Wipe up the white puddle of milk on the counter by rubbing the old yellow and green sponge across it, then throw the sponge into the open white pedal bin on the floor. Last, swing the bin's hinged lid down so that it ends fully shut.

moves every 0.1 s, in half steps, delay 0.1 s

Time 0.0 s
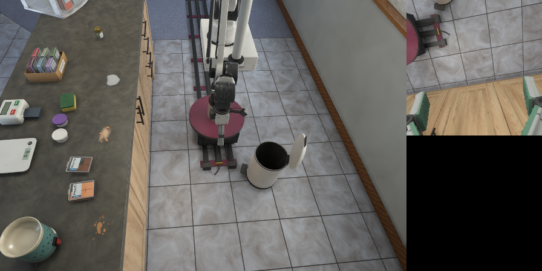C556 R527731413500600500507500400126e535596510

hold
R485500503
R460500505
R426500511
R396498516
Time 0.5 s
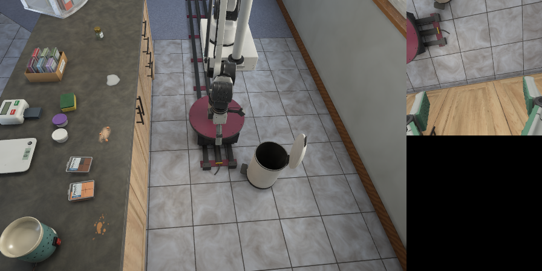C556 R522731414500600500507500400126e533595510

R377496524
R370494531
R370492539
R372488546
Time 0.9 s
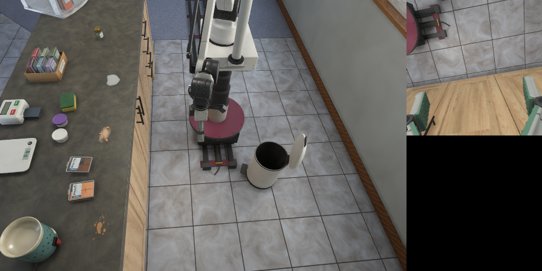C556 R503731417500600500507500400126e526595512

R375484554
R377482560
R382478569
R388474574
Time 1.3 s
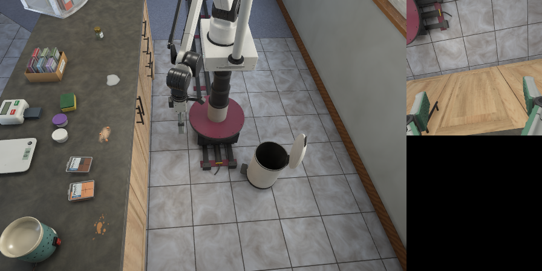C556 R482728427501600500507500400126e517593517

R396470581
R402466587
R408462593
R415458600
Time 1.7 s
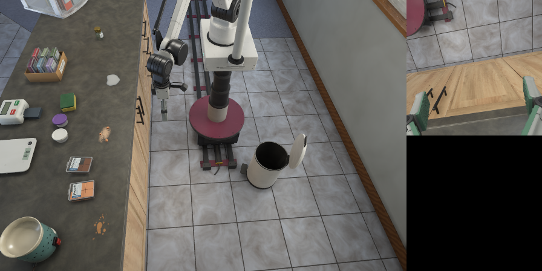C556 R464723440501600500507500400126e511589526

R423454604
R432450608
R441446609
R449444611
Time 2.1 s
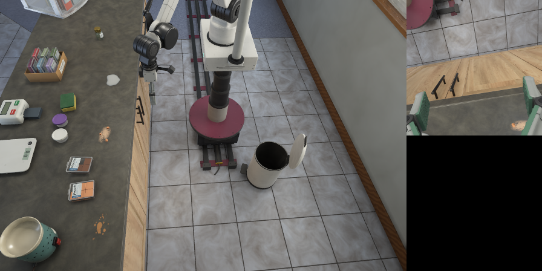C556 R451715458500600499507499400126e510583538

R461448600
R473456583
R483470554
hold
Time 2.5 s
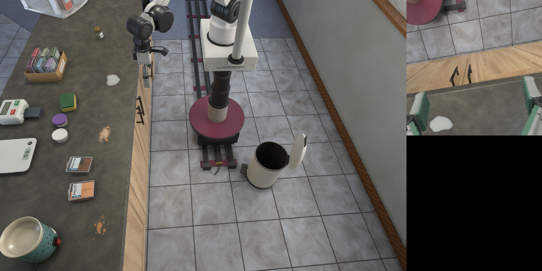C556 R444706474500600499507499400126e513577551

hold
R499500503
hold
hold
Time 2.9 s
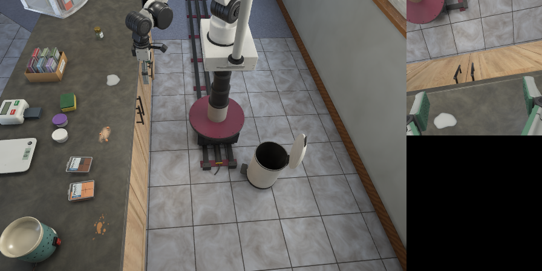C556 R444705477500600500507500400126e514576553

R476504497500508500500
R451508492500518500500
R413512485500532500500
R388516483500542500500
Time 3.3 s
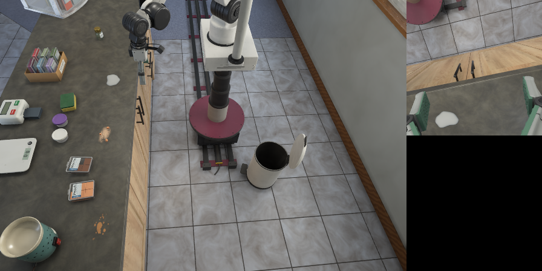C556 R439706476500600500500500400126e512577552

R368518482500550500500
R360520480500552500500
R358520482500554500500
R359520479499554503500
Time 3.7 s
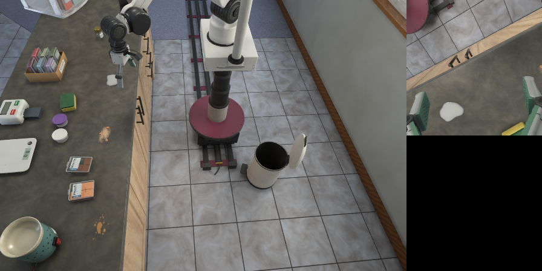C556 R414709472501600500468500405126e496586543

R357520480499554503500
R357520480499552503500
R357520480499552503500
R359520479499552503500
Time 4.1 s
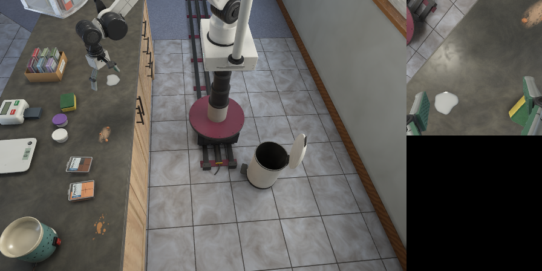C556 R393712469501600500444501417126e484595538

R359520479499554503500
R360522480498554501500
R360526480498554501500
R362530481499552503490
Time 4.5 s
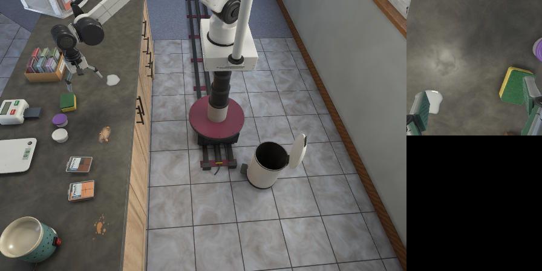C556 R369715466501600500421501439126e469610533

R372540482499548503500
R384546484499544503486
R406546485499536503500
R430538489499528503500
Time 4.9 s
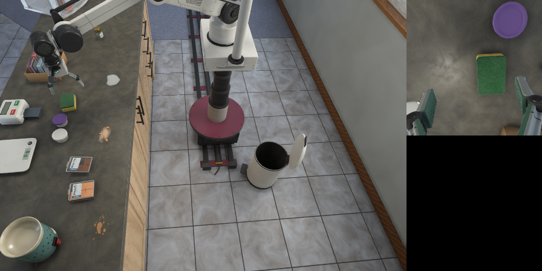C556 R347722463501600500407501464112e455633529

R460524493
hold
hold
hold
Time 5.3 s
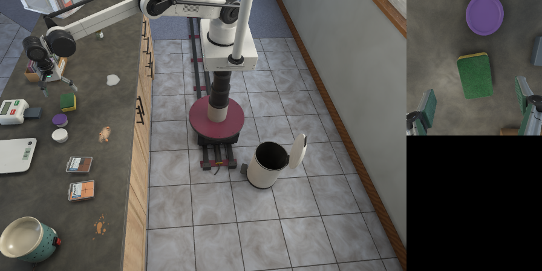C556 R340726462500600500404500473112e449648527

R499500498500500500500
hold
hold
hold
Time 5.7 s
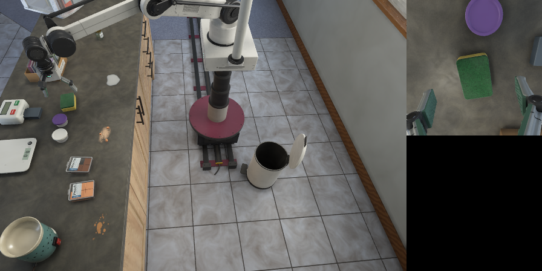C556 R340726462500600500404500473112e449648527

R499518503
R499536506
R497552509
R495558511
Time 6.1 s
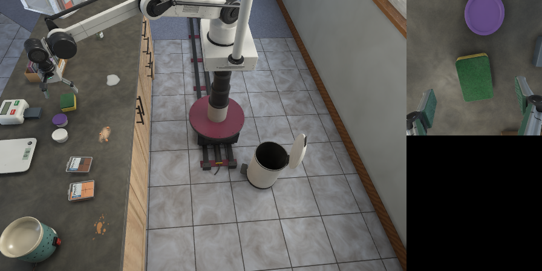C556 R340730462500600500404500473112e449649527

R495560511
R497562509
R497558509
R498550508
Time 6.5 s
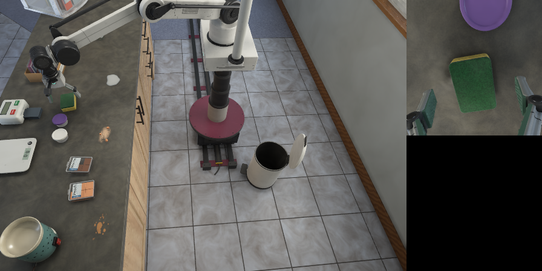C556 R339740464500600500404500473112e448653527

R497534507
hold
hold
R500500500500500500460
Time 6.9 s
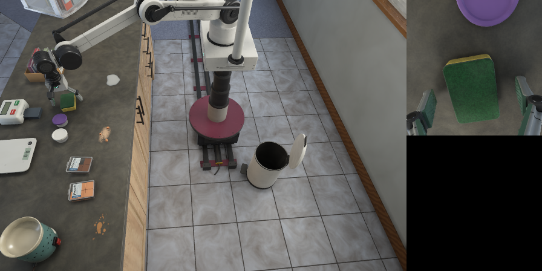C556 R339745465500600500404500473112e447656527

R500500500500500500460
R500500500500500500460
R500500500500500500460
R500500500500500500460
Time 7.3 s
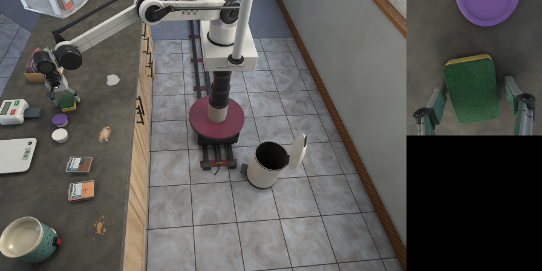C556 R339746465500600500404500473080e447656527

R500500500500500500473
hold
hold
hold
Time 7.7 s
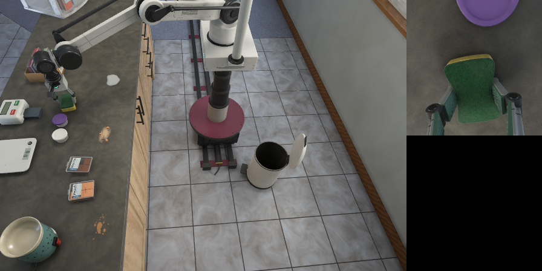C556 R339745465500600500404500473047e447656527

hold
R500478500
R500456500
R509438506500496500500
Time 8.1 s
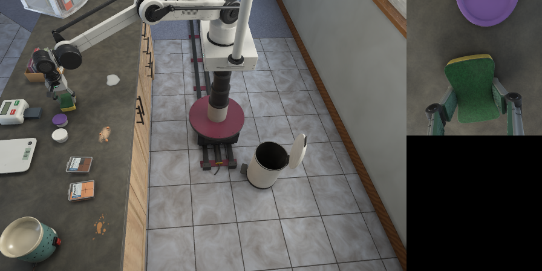C556 R339742465500600500404500473047e447654527

R519438514500488500500
R535454527500474500500
R553476539500460500500
R564494549500452500500
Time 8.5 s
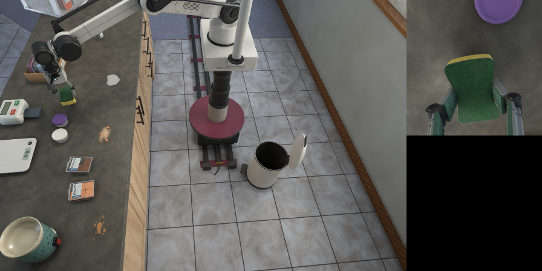C556 R344734469500600500408500461047e451640530

R570504554500448500500
R573508555502448499500
R574508557501446497500
R574508557501446497500
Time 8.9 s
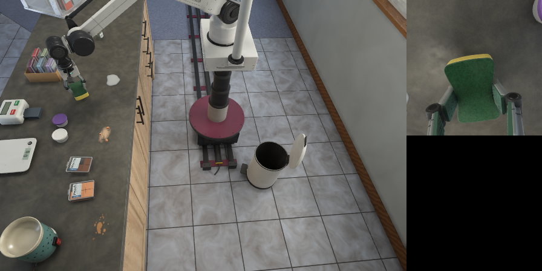C556 R356735478499600500424499435047e457624535

R572508558501446497500
R571510556502448499500
R569510553502450499500
R560508544502456499500
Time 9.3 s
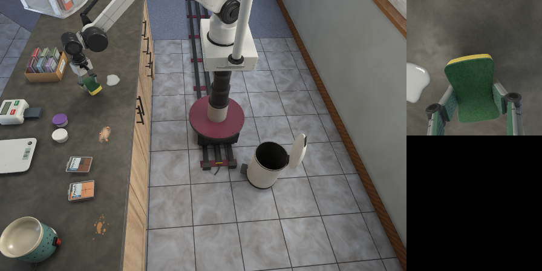C556 R367737486499600500445499416047e462615538

R545506532502466499500
R527504518
R511502509
hold
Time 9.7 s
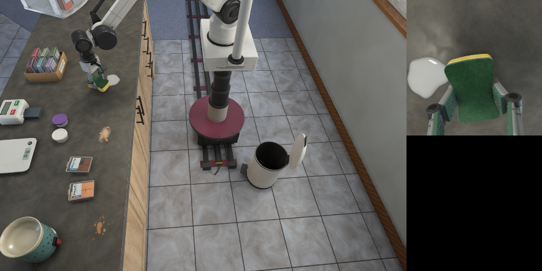C556 R374738492499600500461500408047e466609541

hold
R500500500
hold
R501510502
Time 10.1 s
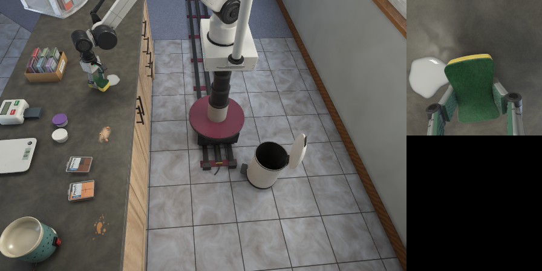C556 R374738492500600500461500408047e466609541

R501526504
R502540511
R504546517
R510540534
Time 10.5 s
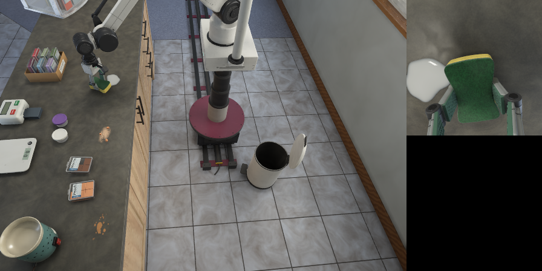C556 R374742493500600500461500408047e464610541

R522526558
R532510580
R539504592
R541502598
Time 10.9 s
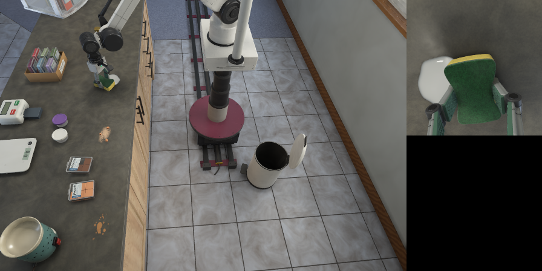C556 R379746505499600500461500408047e465608545

R541502598
R544502598
R544502595
R544502567
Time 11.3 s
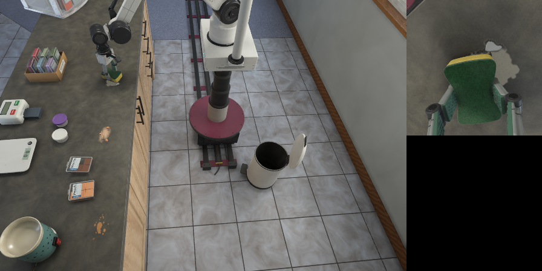C556 R385746519499600500461499408047e467603551

R541502518
R524502465
R500502428
R478502409
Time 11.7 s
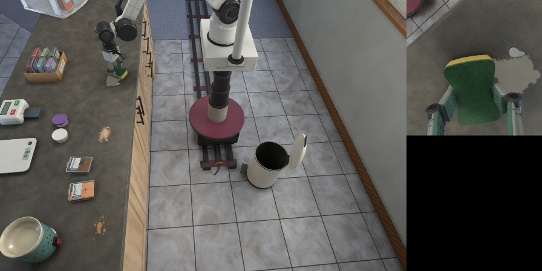C556 R391746521499600500461500408047e469600554

R464502402
R460502400
R460502400
R465494408
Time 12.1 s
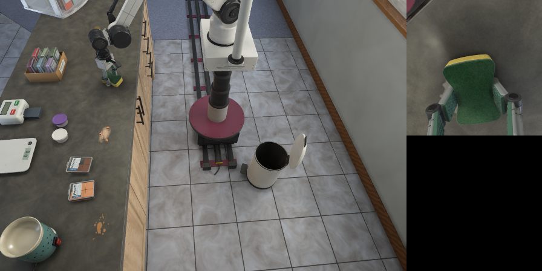C556 R385746506500600501461501408047e468604547

R477478422498498501500
R501458451
R532436486
R561426520496498501500
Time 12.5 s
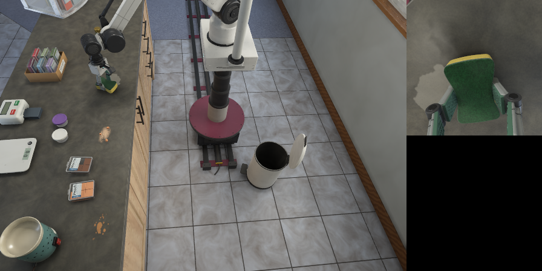C556 R383740494500600501462501407047e469605542

R584426543491494501500
R598434557488492503500
R606440562488490503500
R610444564488490503500
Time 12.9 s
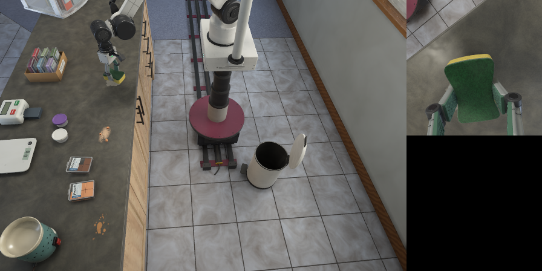C556 R399728502498600495466494406047e483590551

R610446564488488503500
R610446564488488503500
R611446566487490502500
R610446564487490502500
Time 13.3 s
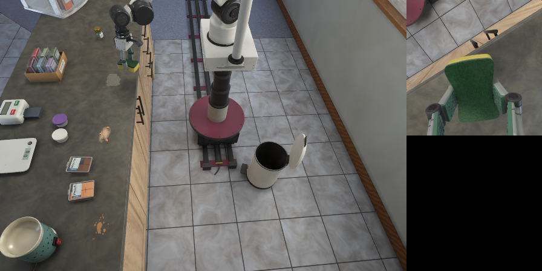C556 R417719513497599487472487405047e501578562

R610446564488490503500
R610446564488490503500
R610446564488488503500
R599452559489490502500
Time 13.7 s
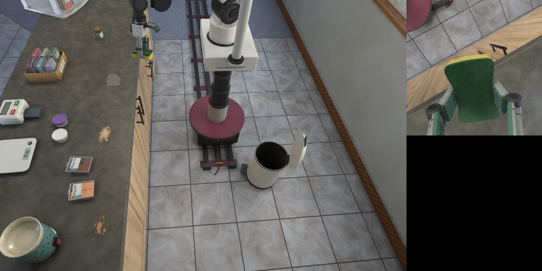C556 R436709524495598479479479405047e524571574

R583462548491492501500
R557474532493494500500
R528486517
hold
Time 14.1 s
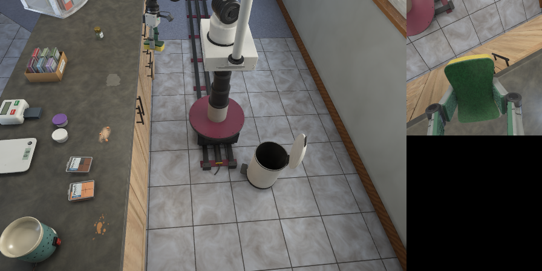C556 R447704531495597475482474405047e538569581

R503498501500500500500
hold
hold
hold
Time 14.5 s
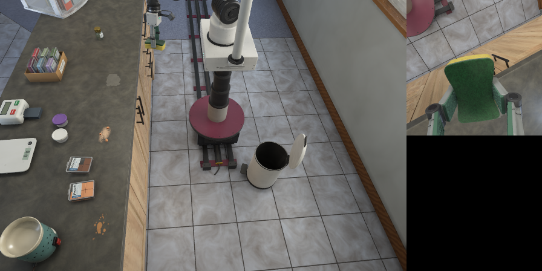C556 R448704531495597474483474405047e540569582

B500499504
B500497510
B500494517
B500492524
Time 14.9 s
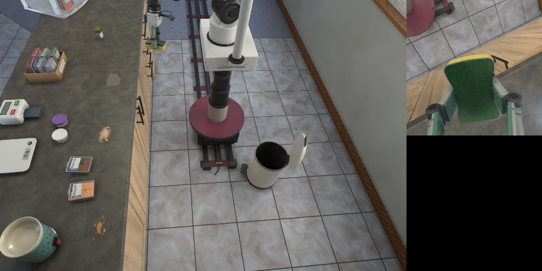C556 R449704530496597474484474405047e540569582

B500489532
B500487539
B499484544
B498482550
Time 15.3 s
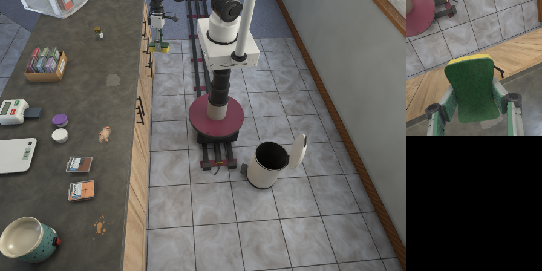C556 R455704524499597474496474403047e540569587

B497480556
B496477561
R500500500 B495475566
B493473570
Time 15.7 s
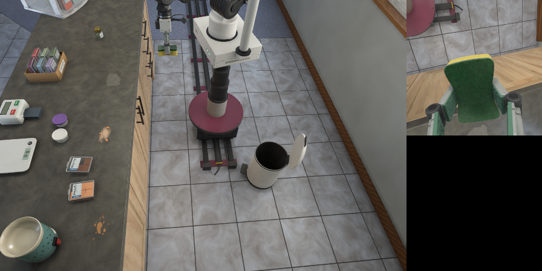C556 R466704519503597475511474404047e540569593

B490472574
B488471577
B487469580
B484469582
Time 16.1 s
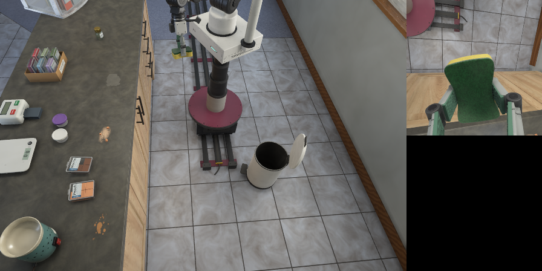C556 R485704516509597476533475409047e540569605

B481470583
B479471583
B478472583
B477474583
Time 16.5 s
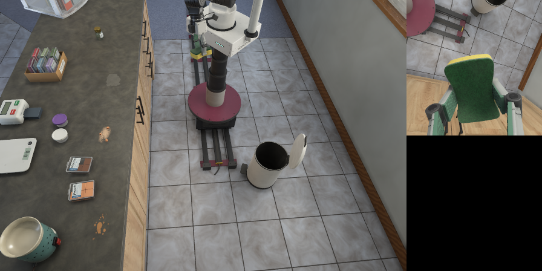C556 R510704519514597479555475420047e540569618

B475476582
B474478580
B474481578
B475484575
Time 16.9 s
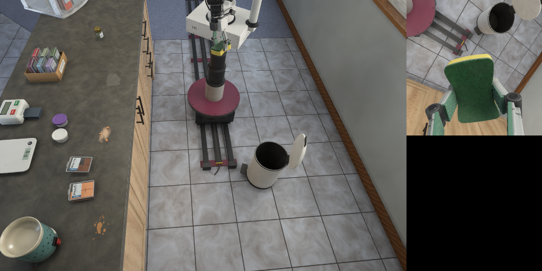C556 R536704529519597483573474436047e540569633

B476486571
B477488566
B478491562
B480493557
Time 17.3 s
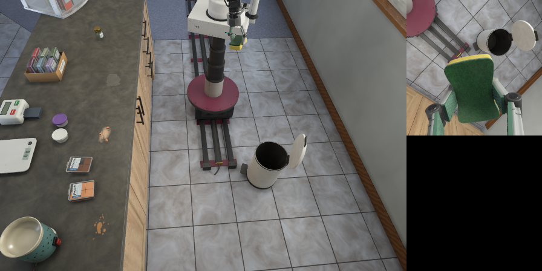C556 R559704542522597487584474453047e541569644

B483494552
B485496546
B487497539
B489498532
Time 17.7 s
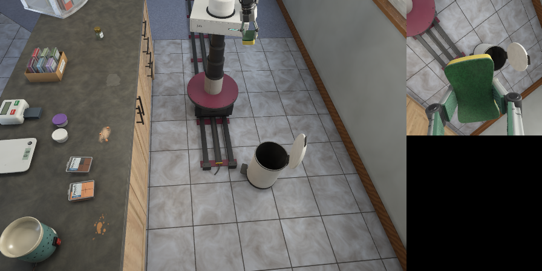C556 R576704553524597491591474466047e542569652

B491499526
B494499519
B497499512
hold
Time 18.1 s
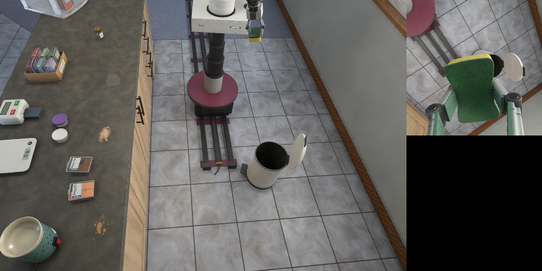C556 R583704559525597493593474473047e542569656

hold
hold
hold
hold
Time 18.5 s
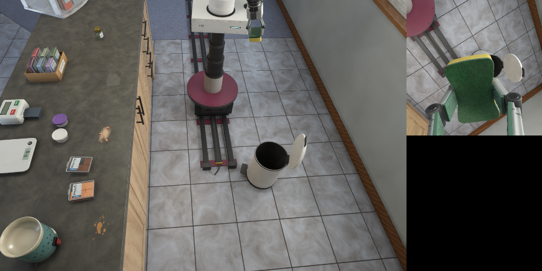C556 R583704559525597493593474473047e542569656

hold
R500502500
R500506500e500506500
R500514500e500514500
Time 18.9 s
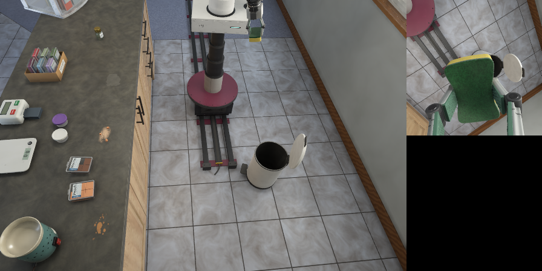C556 R583704559525597493593474473047e542569656

R500524500e500524503
R500532500e500534503
R500540500e500542503
R500548500e500548500
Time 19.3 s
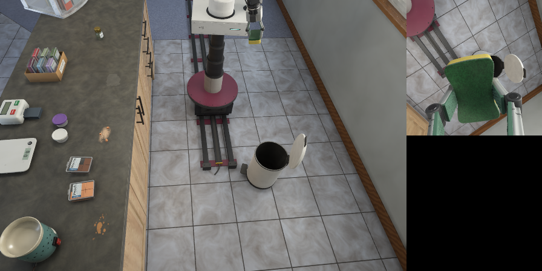C556 R583708559525597493593474473047e542573656

R500556500e501552494
R500564500e504554489
R500564500e502554490
R500558500e502554496
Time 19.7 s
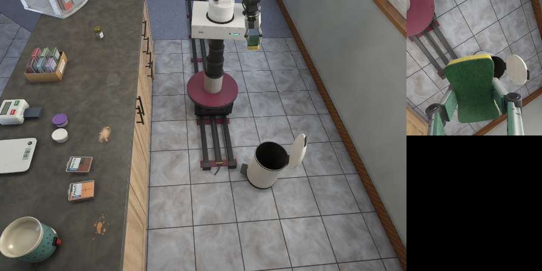C556 R583720559525597493593474473047e542583655

R500554500e502554499
R500554500e500554500
R500554500e500554500
R500552500e500554503
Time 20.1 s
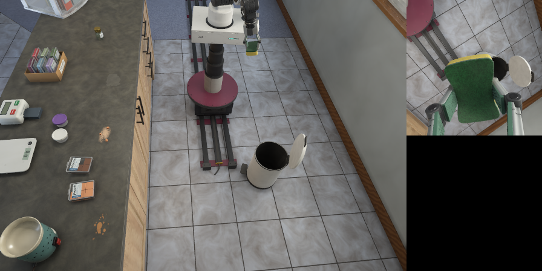C556 R583728559525597493593474473047e542590655

R500552500e500554503
R500554500e500554500
R500554500e500554500
R500554500e500554500
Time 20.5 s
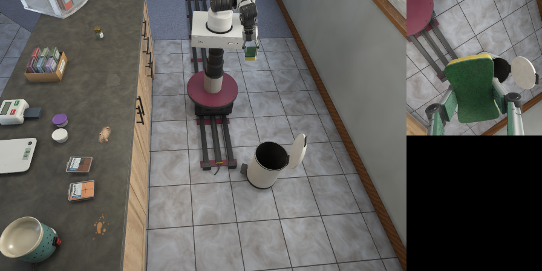C556 R583738559525597493593474473047e542602655

R500552500e498554501
R500552500e500554503
R500554500e500554500
R500554500e500554500
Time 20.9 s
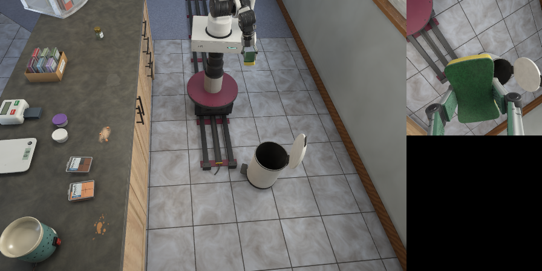C556 R583746559525597493593474473047e542609655

R500552500e500554503
R500554500e500554500
R500552500e500554503
R500554500e500554500
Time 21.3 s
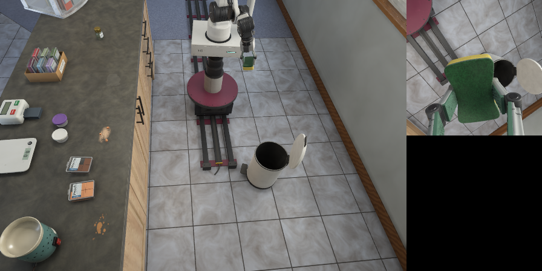C556 R583757559525597493593474473047e542620655

R500552500e500554503
R500554500e500554500
R500554500e500554500
R500554500e500554500
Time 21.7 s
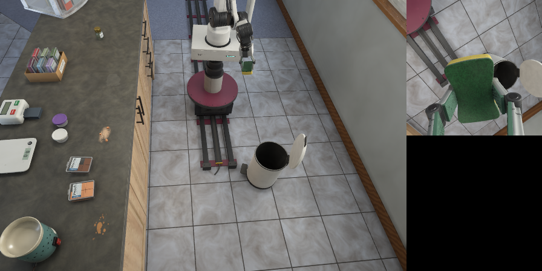C556 R583764559525597493593474473047e542627655

R500554500e500554500
R500554500e500554500
R500552500e498554501
R500552500e500554503
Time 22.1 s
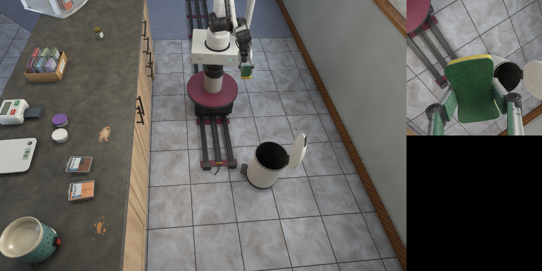C556 R583775559525597493593474473047e542638655

R500554500e500554500
R500554500e500554500
R500554500e500554500
R500552500e500554503
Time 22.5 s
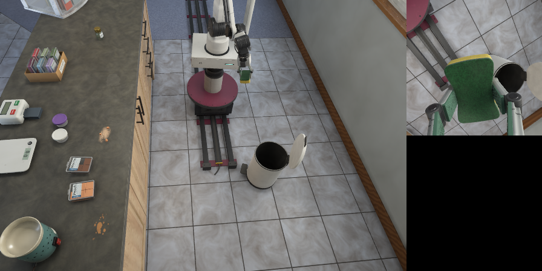C556 R583784559525597493593474473047e542648655

R500548500e499554506
R500542500e497554513
R500534500e496544511
R500526500e498532507
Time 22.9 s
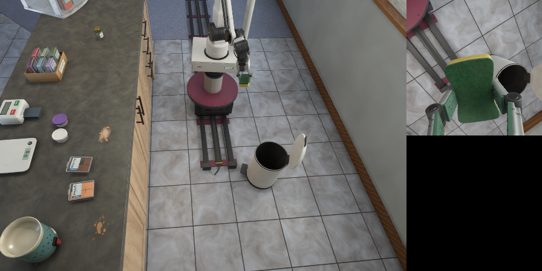C556 R583791559525597493593474473047e542657656

R500516500e498518501
hold
hold
hold
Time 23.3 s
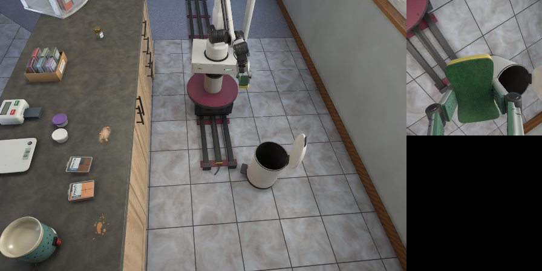C556 R583793559525597493593474473047e542659657

R510516484501500502500
R522532464501500504500
R538554438502500506500
R546568424502500506500
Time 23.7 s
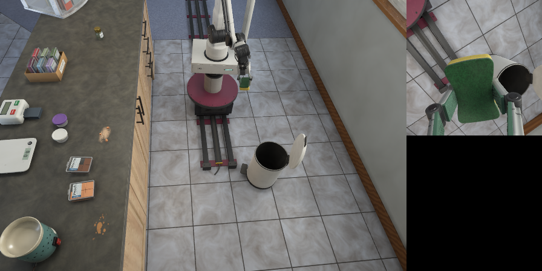C556 R587798554523597493593476473047e545659647

R551576414501500507500
R554580412502500509500
R556580410502500509500
R558580409502500509500
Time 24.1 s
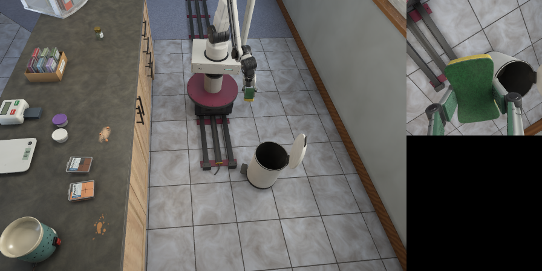C556 R594809542519598495594480473047e552663628

R558580409501502507500
R556580410501502507500
R555580409502500509500
R555580409504500507500
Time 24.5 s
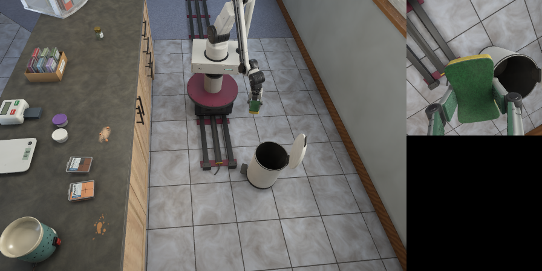C556 R605825524514599496595485472047e565676602

R555580409504500507500
R556580410501500507500
R556578410501500507500
R556580410501500507500
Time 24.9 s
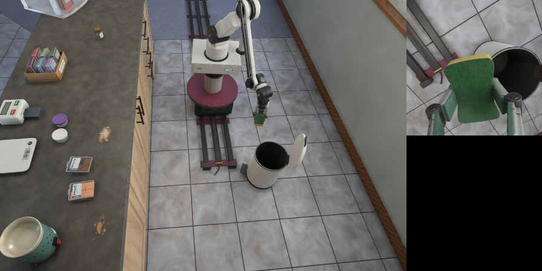C556 R615838509509600498596490472047e574691586

R556580410502502509500
R558580409502500509500
R556580410501500507500
R553580410501500507500
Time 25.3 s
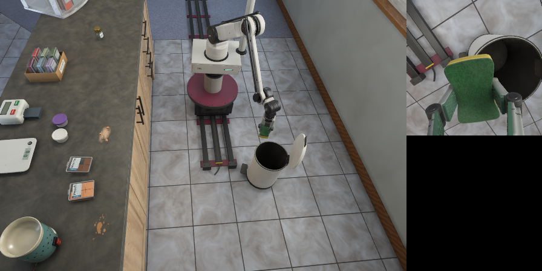C556 R623850495505600499596495472047e581704576

R551584417501500507500
R550590425501500507500
R543596439
R536598452
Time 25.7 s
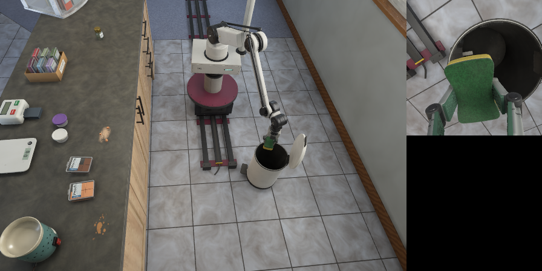C556 R632865481500600500596500472047e588724567

R531602465
R527602473
R522590479
R517574486499500498533
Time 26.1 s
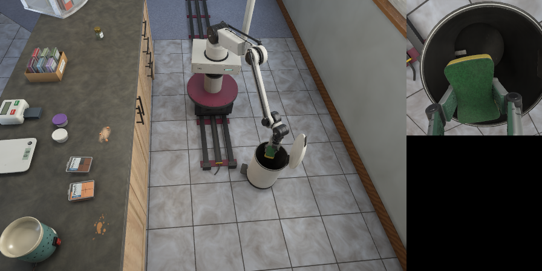C556 R638884475500600500596500472047e593748560

R509546492
hold
hold
hold
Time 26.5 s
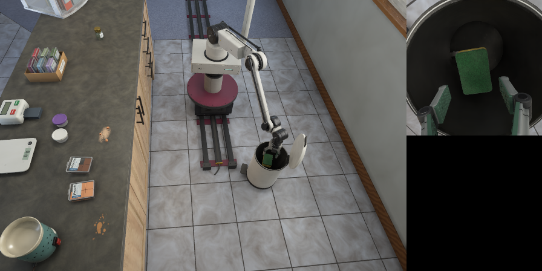C556 R639890474500600500596500472080e593753559

hold
hold
hold
R502476499
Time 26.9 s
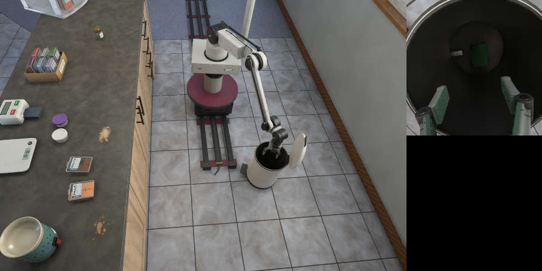C556 R639890474501600500596499472080e593753559

R504448499
R506414498
R509392498
R509378498
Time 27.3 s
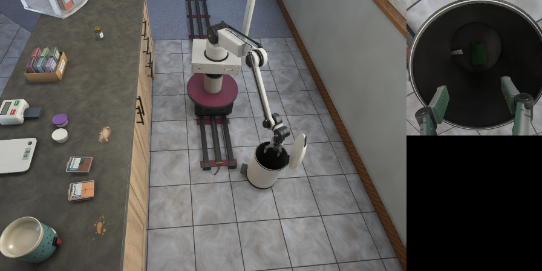C556 R639880473501600500596499472080e593748560

R510372497
R510372497
R510370497
R513370497
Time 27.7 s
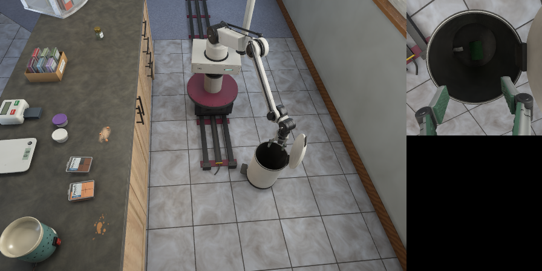C556 R641859473500600500596500472080e592733565

R515370496
R521372494
R525374493
R529376492
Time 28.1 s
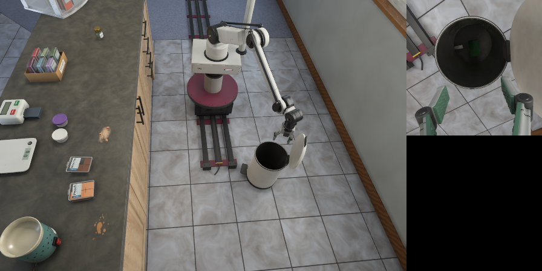C556 R644836472500600500596500472080e590720570

R532380492
R528398493
R521424494
R512454496
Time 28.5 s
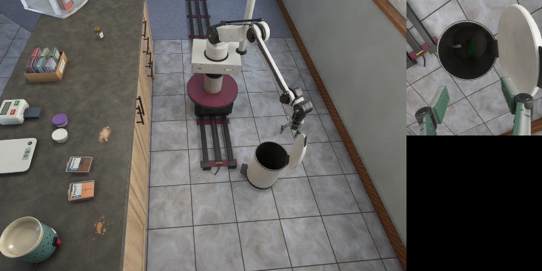C556 R649817471500600500596500472080e589713574

hold
hold
hold
hold
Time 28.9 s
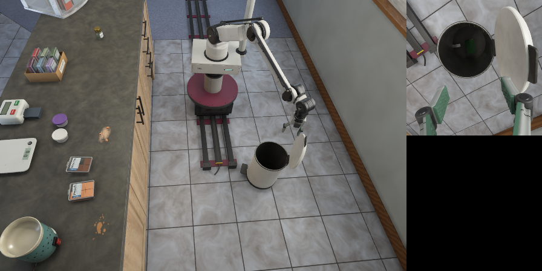C556 R650813470500600500596500472080e589712575

R525504493
R553506485
R585508477
R602510471
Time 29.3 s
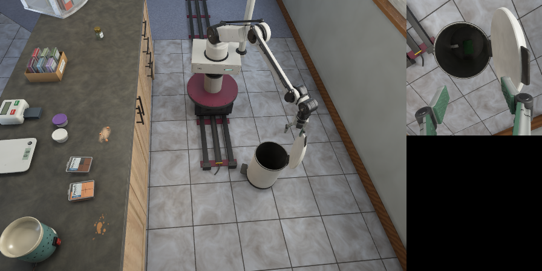C556 R657814468500600500596500472080e593718573

R608516468
R605526471
R576542479
R542560489
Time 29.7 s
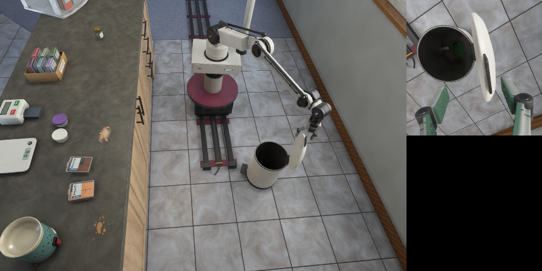C556 R673816464500600500596500472080e601735569

R504564499496500495500
R472558507495500491500
R437542518495500484500
R411528526494500477500
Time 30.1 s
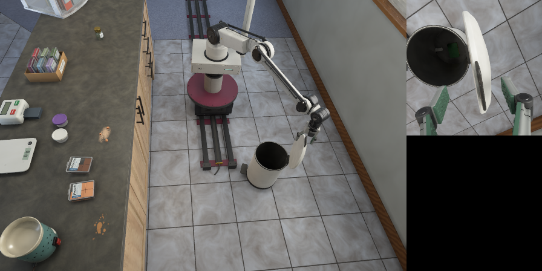C556 R673827464503600499596497472080e603741568

R397524532493500472500
R391528534492500471500
R394538532492500471500
R397548532493500472500
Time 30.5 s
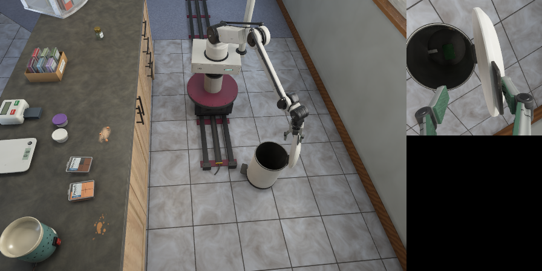C556 R654832470522597492593477473081e588715572

R402558528493500472500
R406568527493500472500
R412576525493500472500
R418582523493500472500
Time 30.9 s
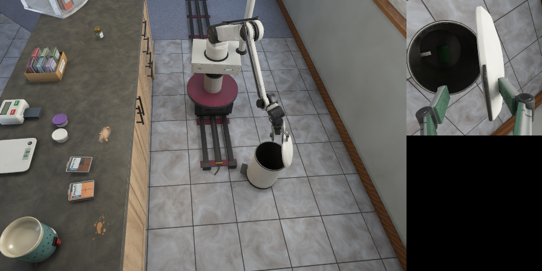C556 R638842475539591487587459475078e577710571

R425588522493500472500
R431588520494500471500
R440588518494500471500
R447590515493500472500
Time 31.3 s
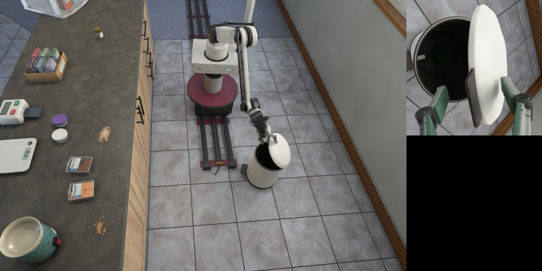C556 R627855478553583484580445476080e572714565

R456586513493500475500
R465580511494500477500
R468568508496500483500
R466558509497500487500
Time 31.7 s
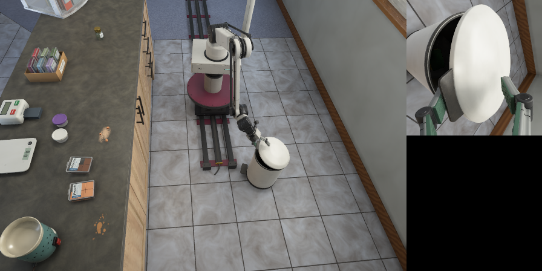C556 R620869480565574480571432479080e566727557

R465544511
R462534513
R455518514
R449500516500498500516
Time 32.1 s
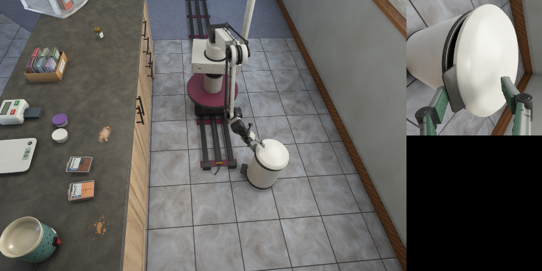C556 R614877482568570479567429480080e561735553

R449466516
R452432514500500500535
R456402513
R458388511501500502524
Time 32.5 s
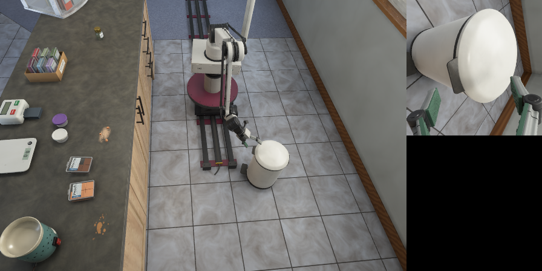C556 R604868484568570479567429480116e555727555

R465398511
R474420509
R484452505
hold
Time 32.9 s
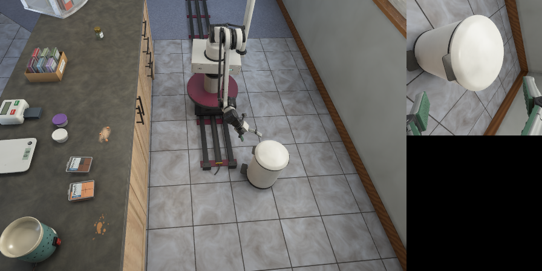C556 R600854486567571480568430480126e552715561

hold
hold
hold
hold
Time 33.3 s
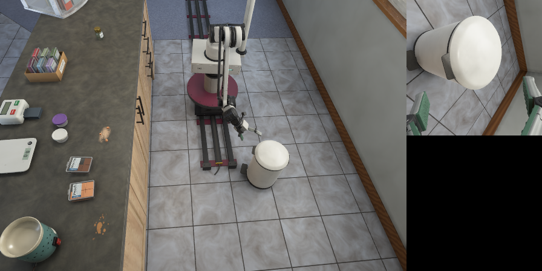C556 R599852486568571480568430480126e551713562

hold
hold
hold
hold
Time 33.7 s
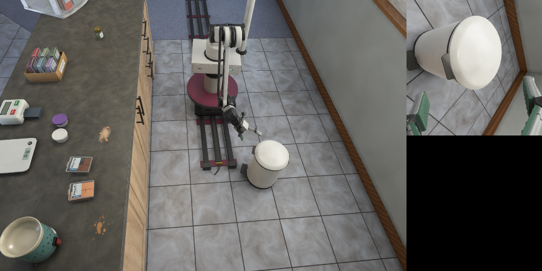C556 R599852486568571480568429480126e551713562

hold
hold
hold
hold
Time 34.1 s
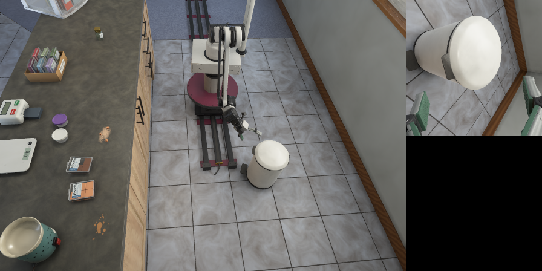C556 R599852486568571480568429480126e551713562

hold
hold
hold
hold
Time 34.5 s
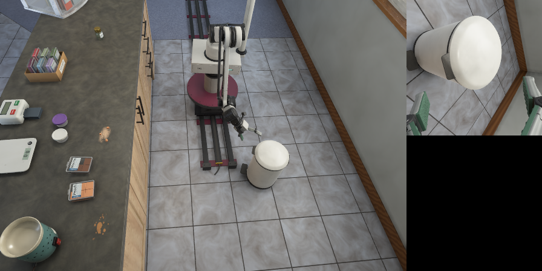C556 R599852486568571480568429480126e551713562

done
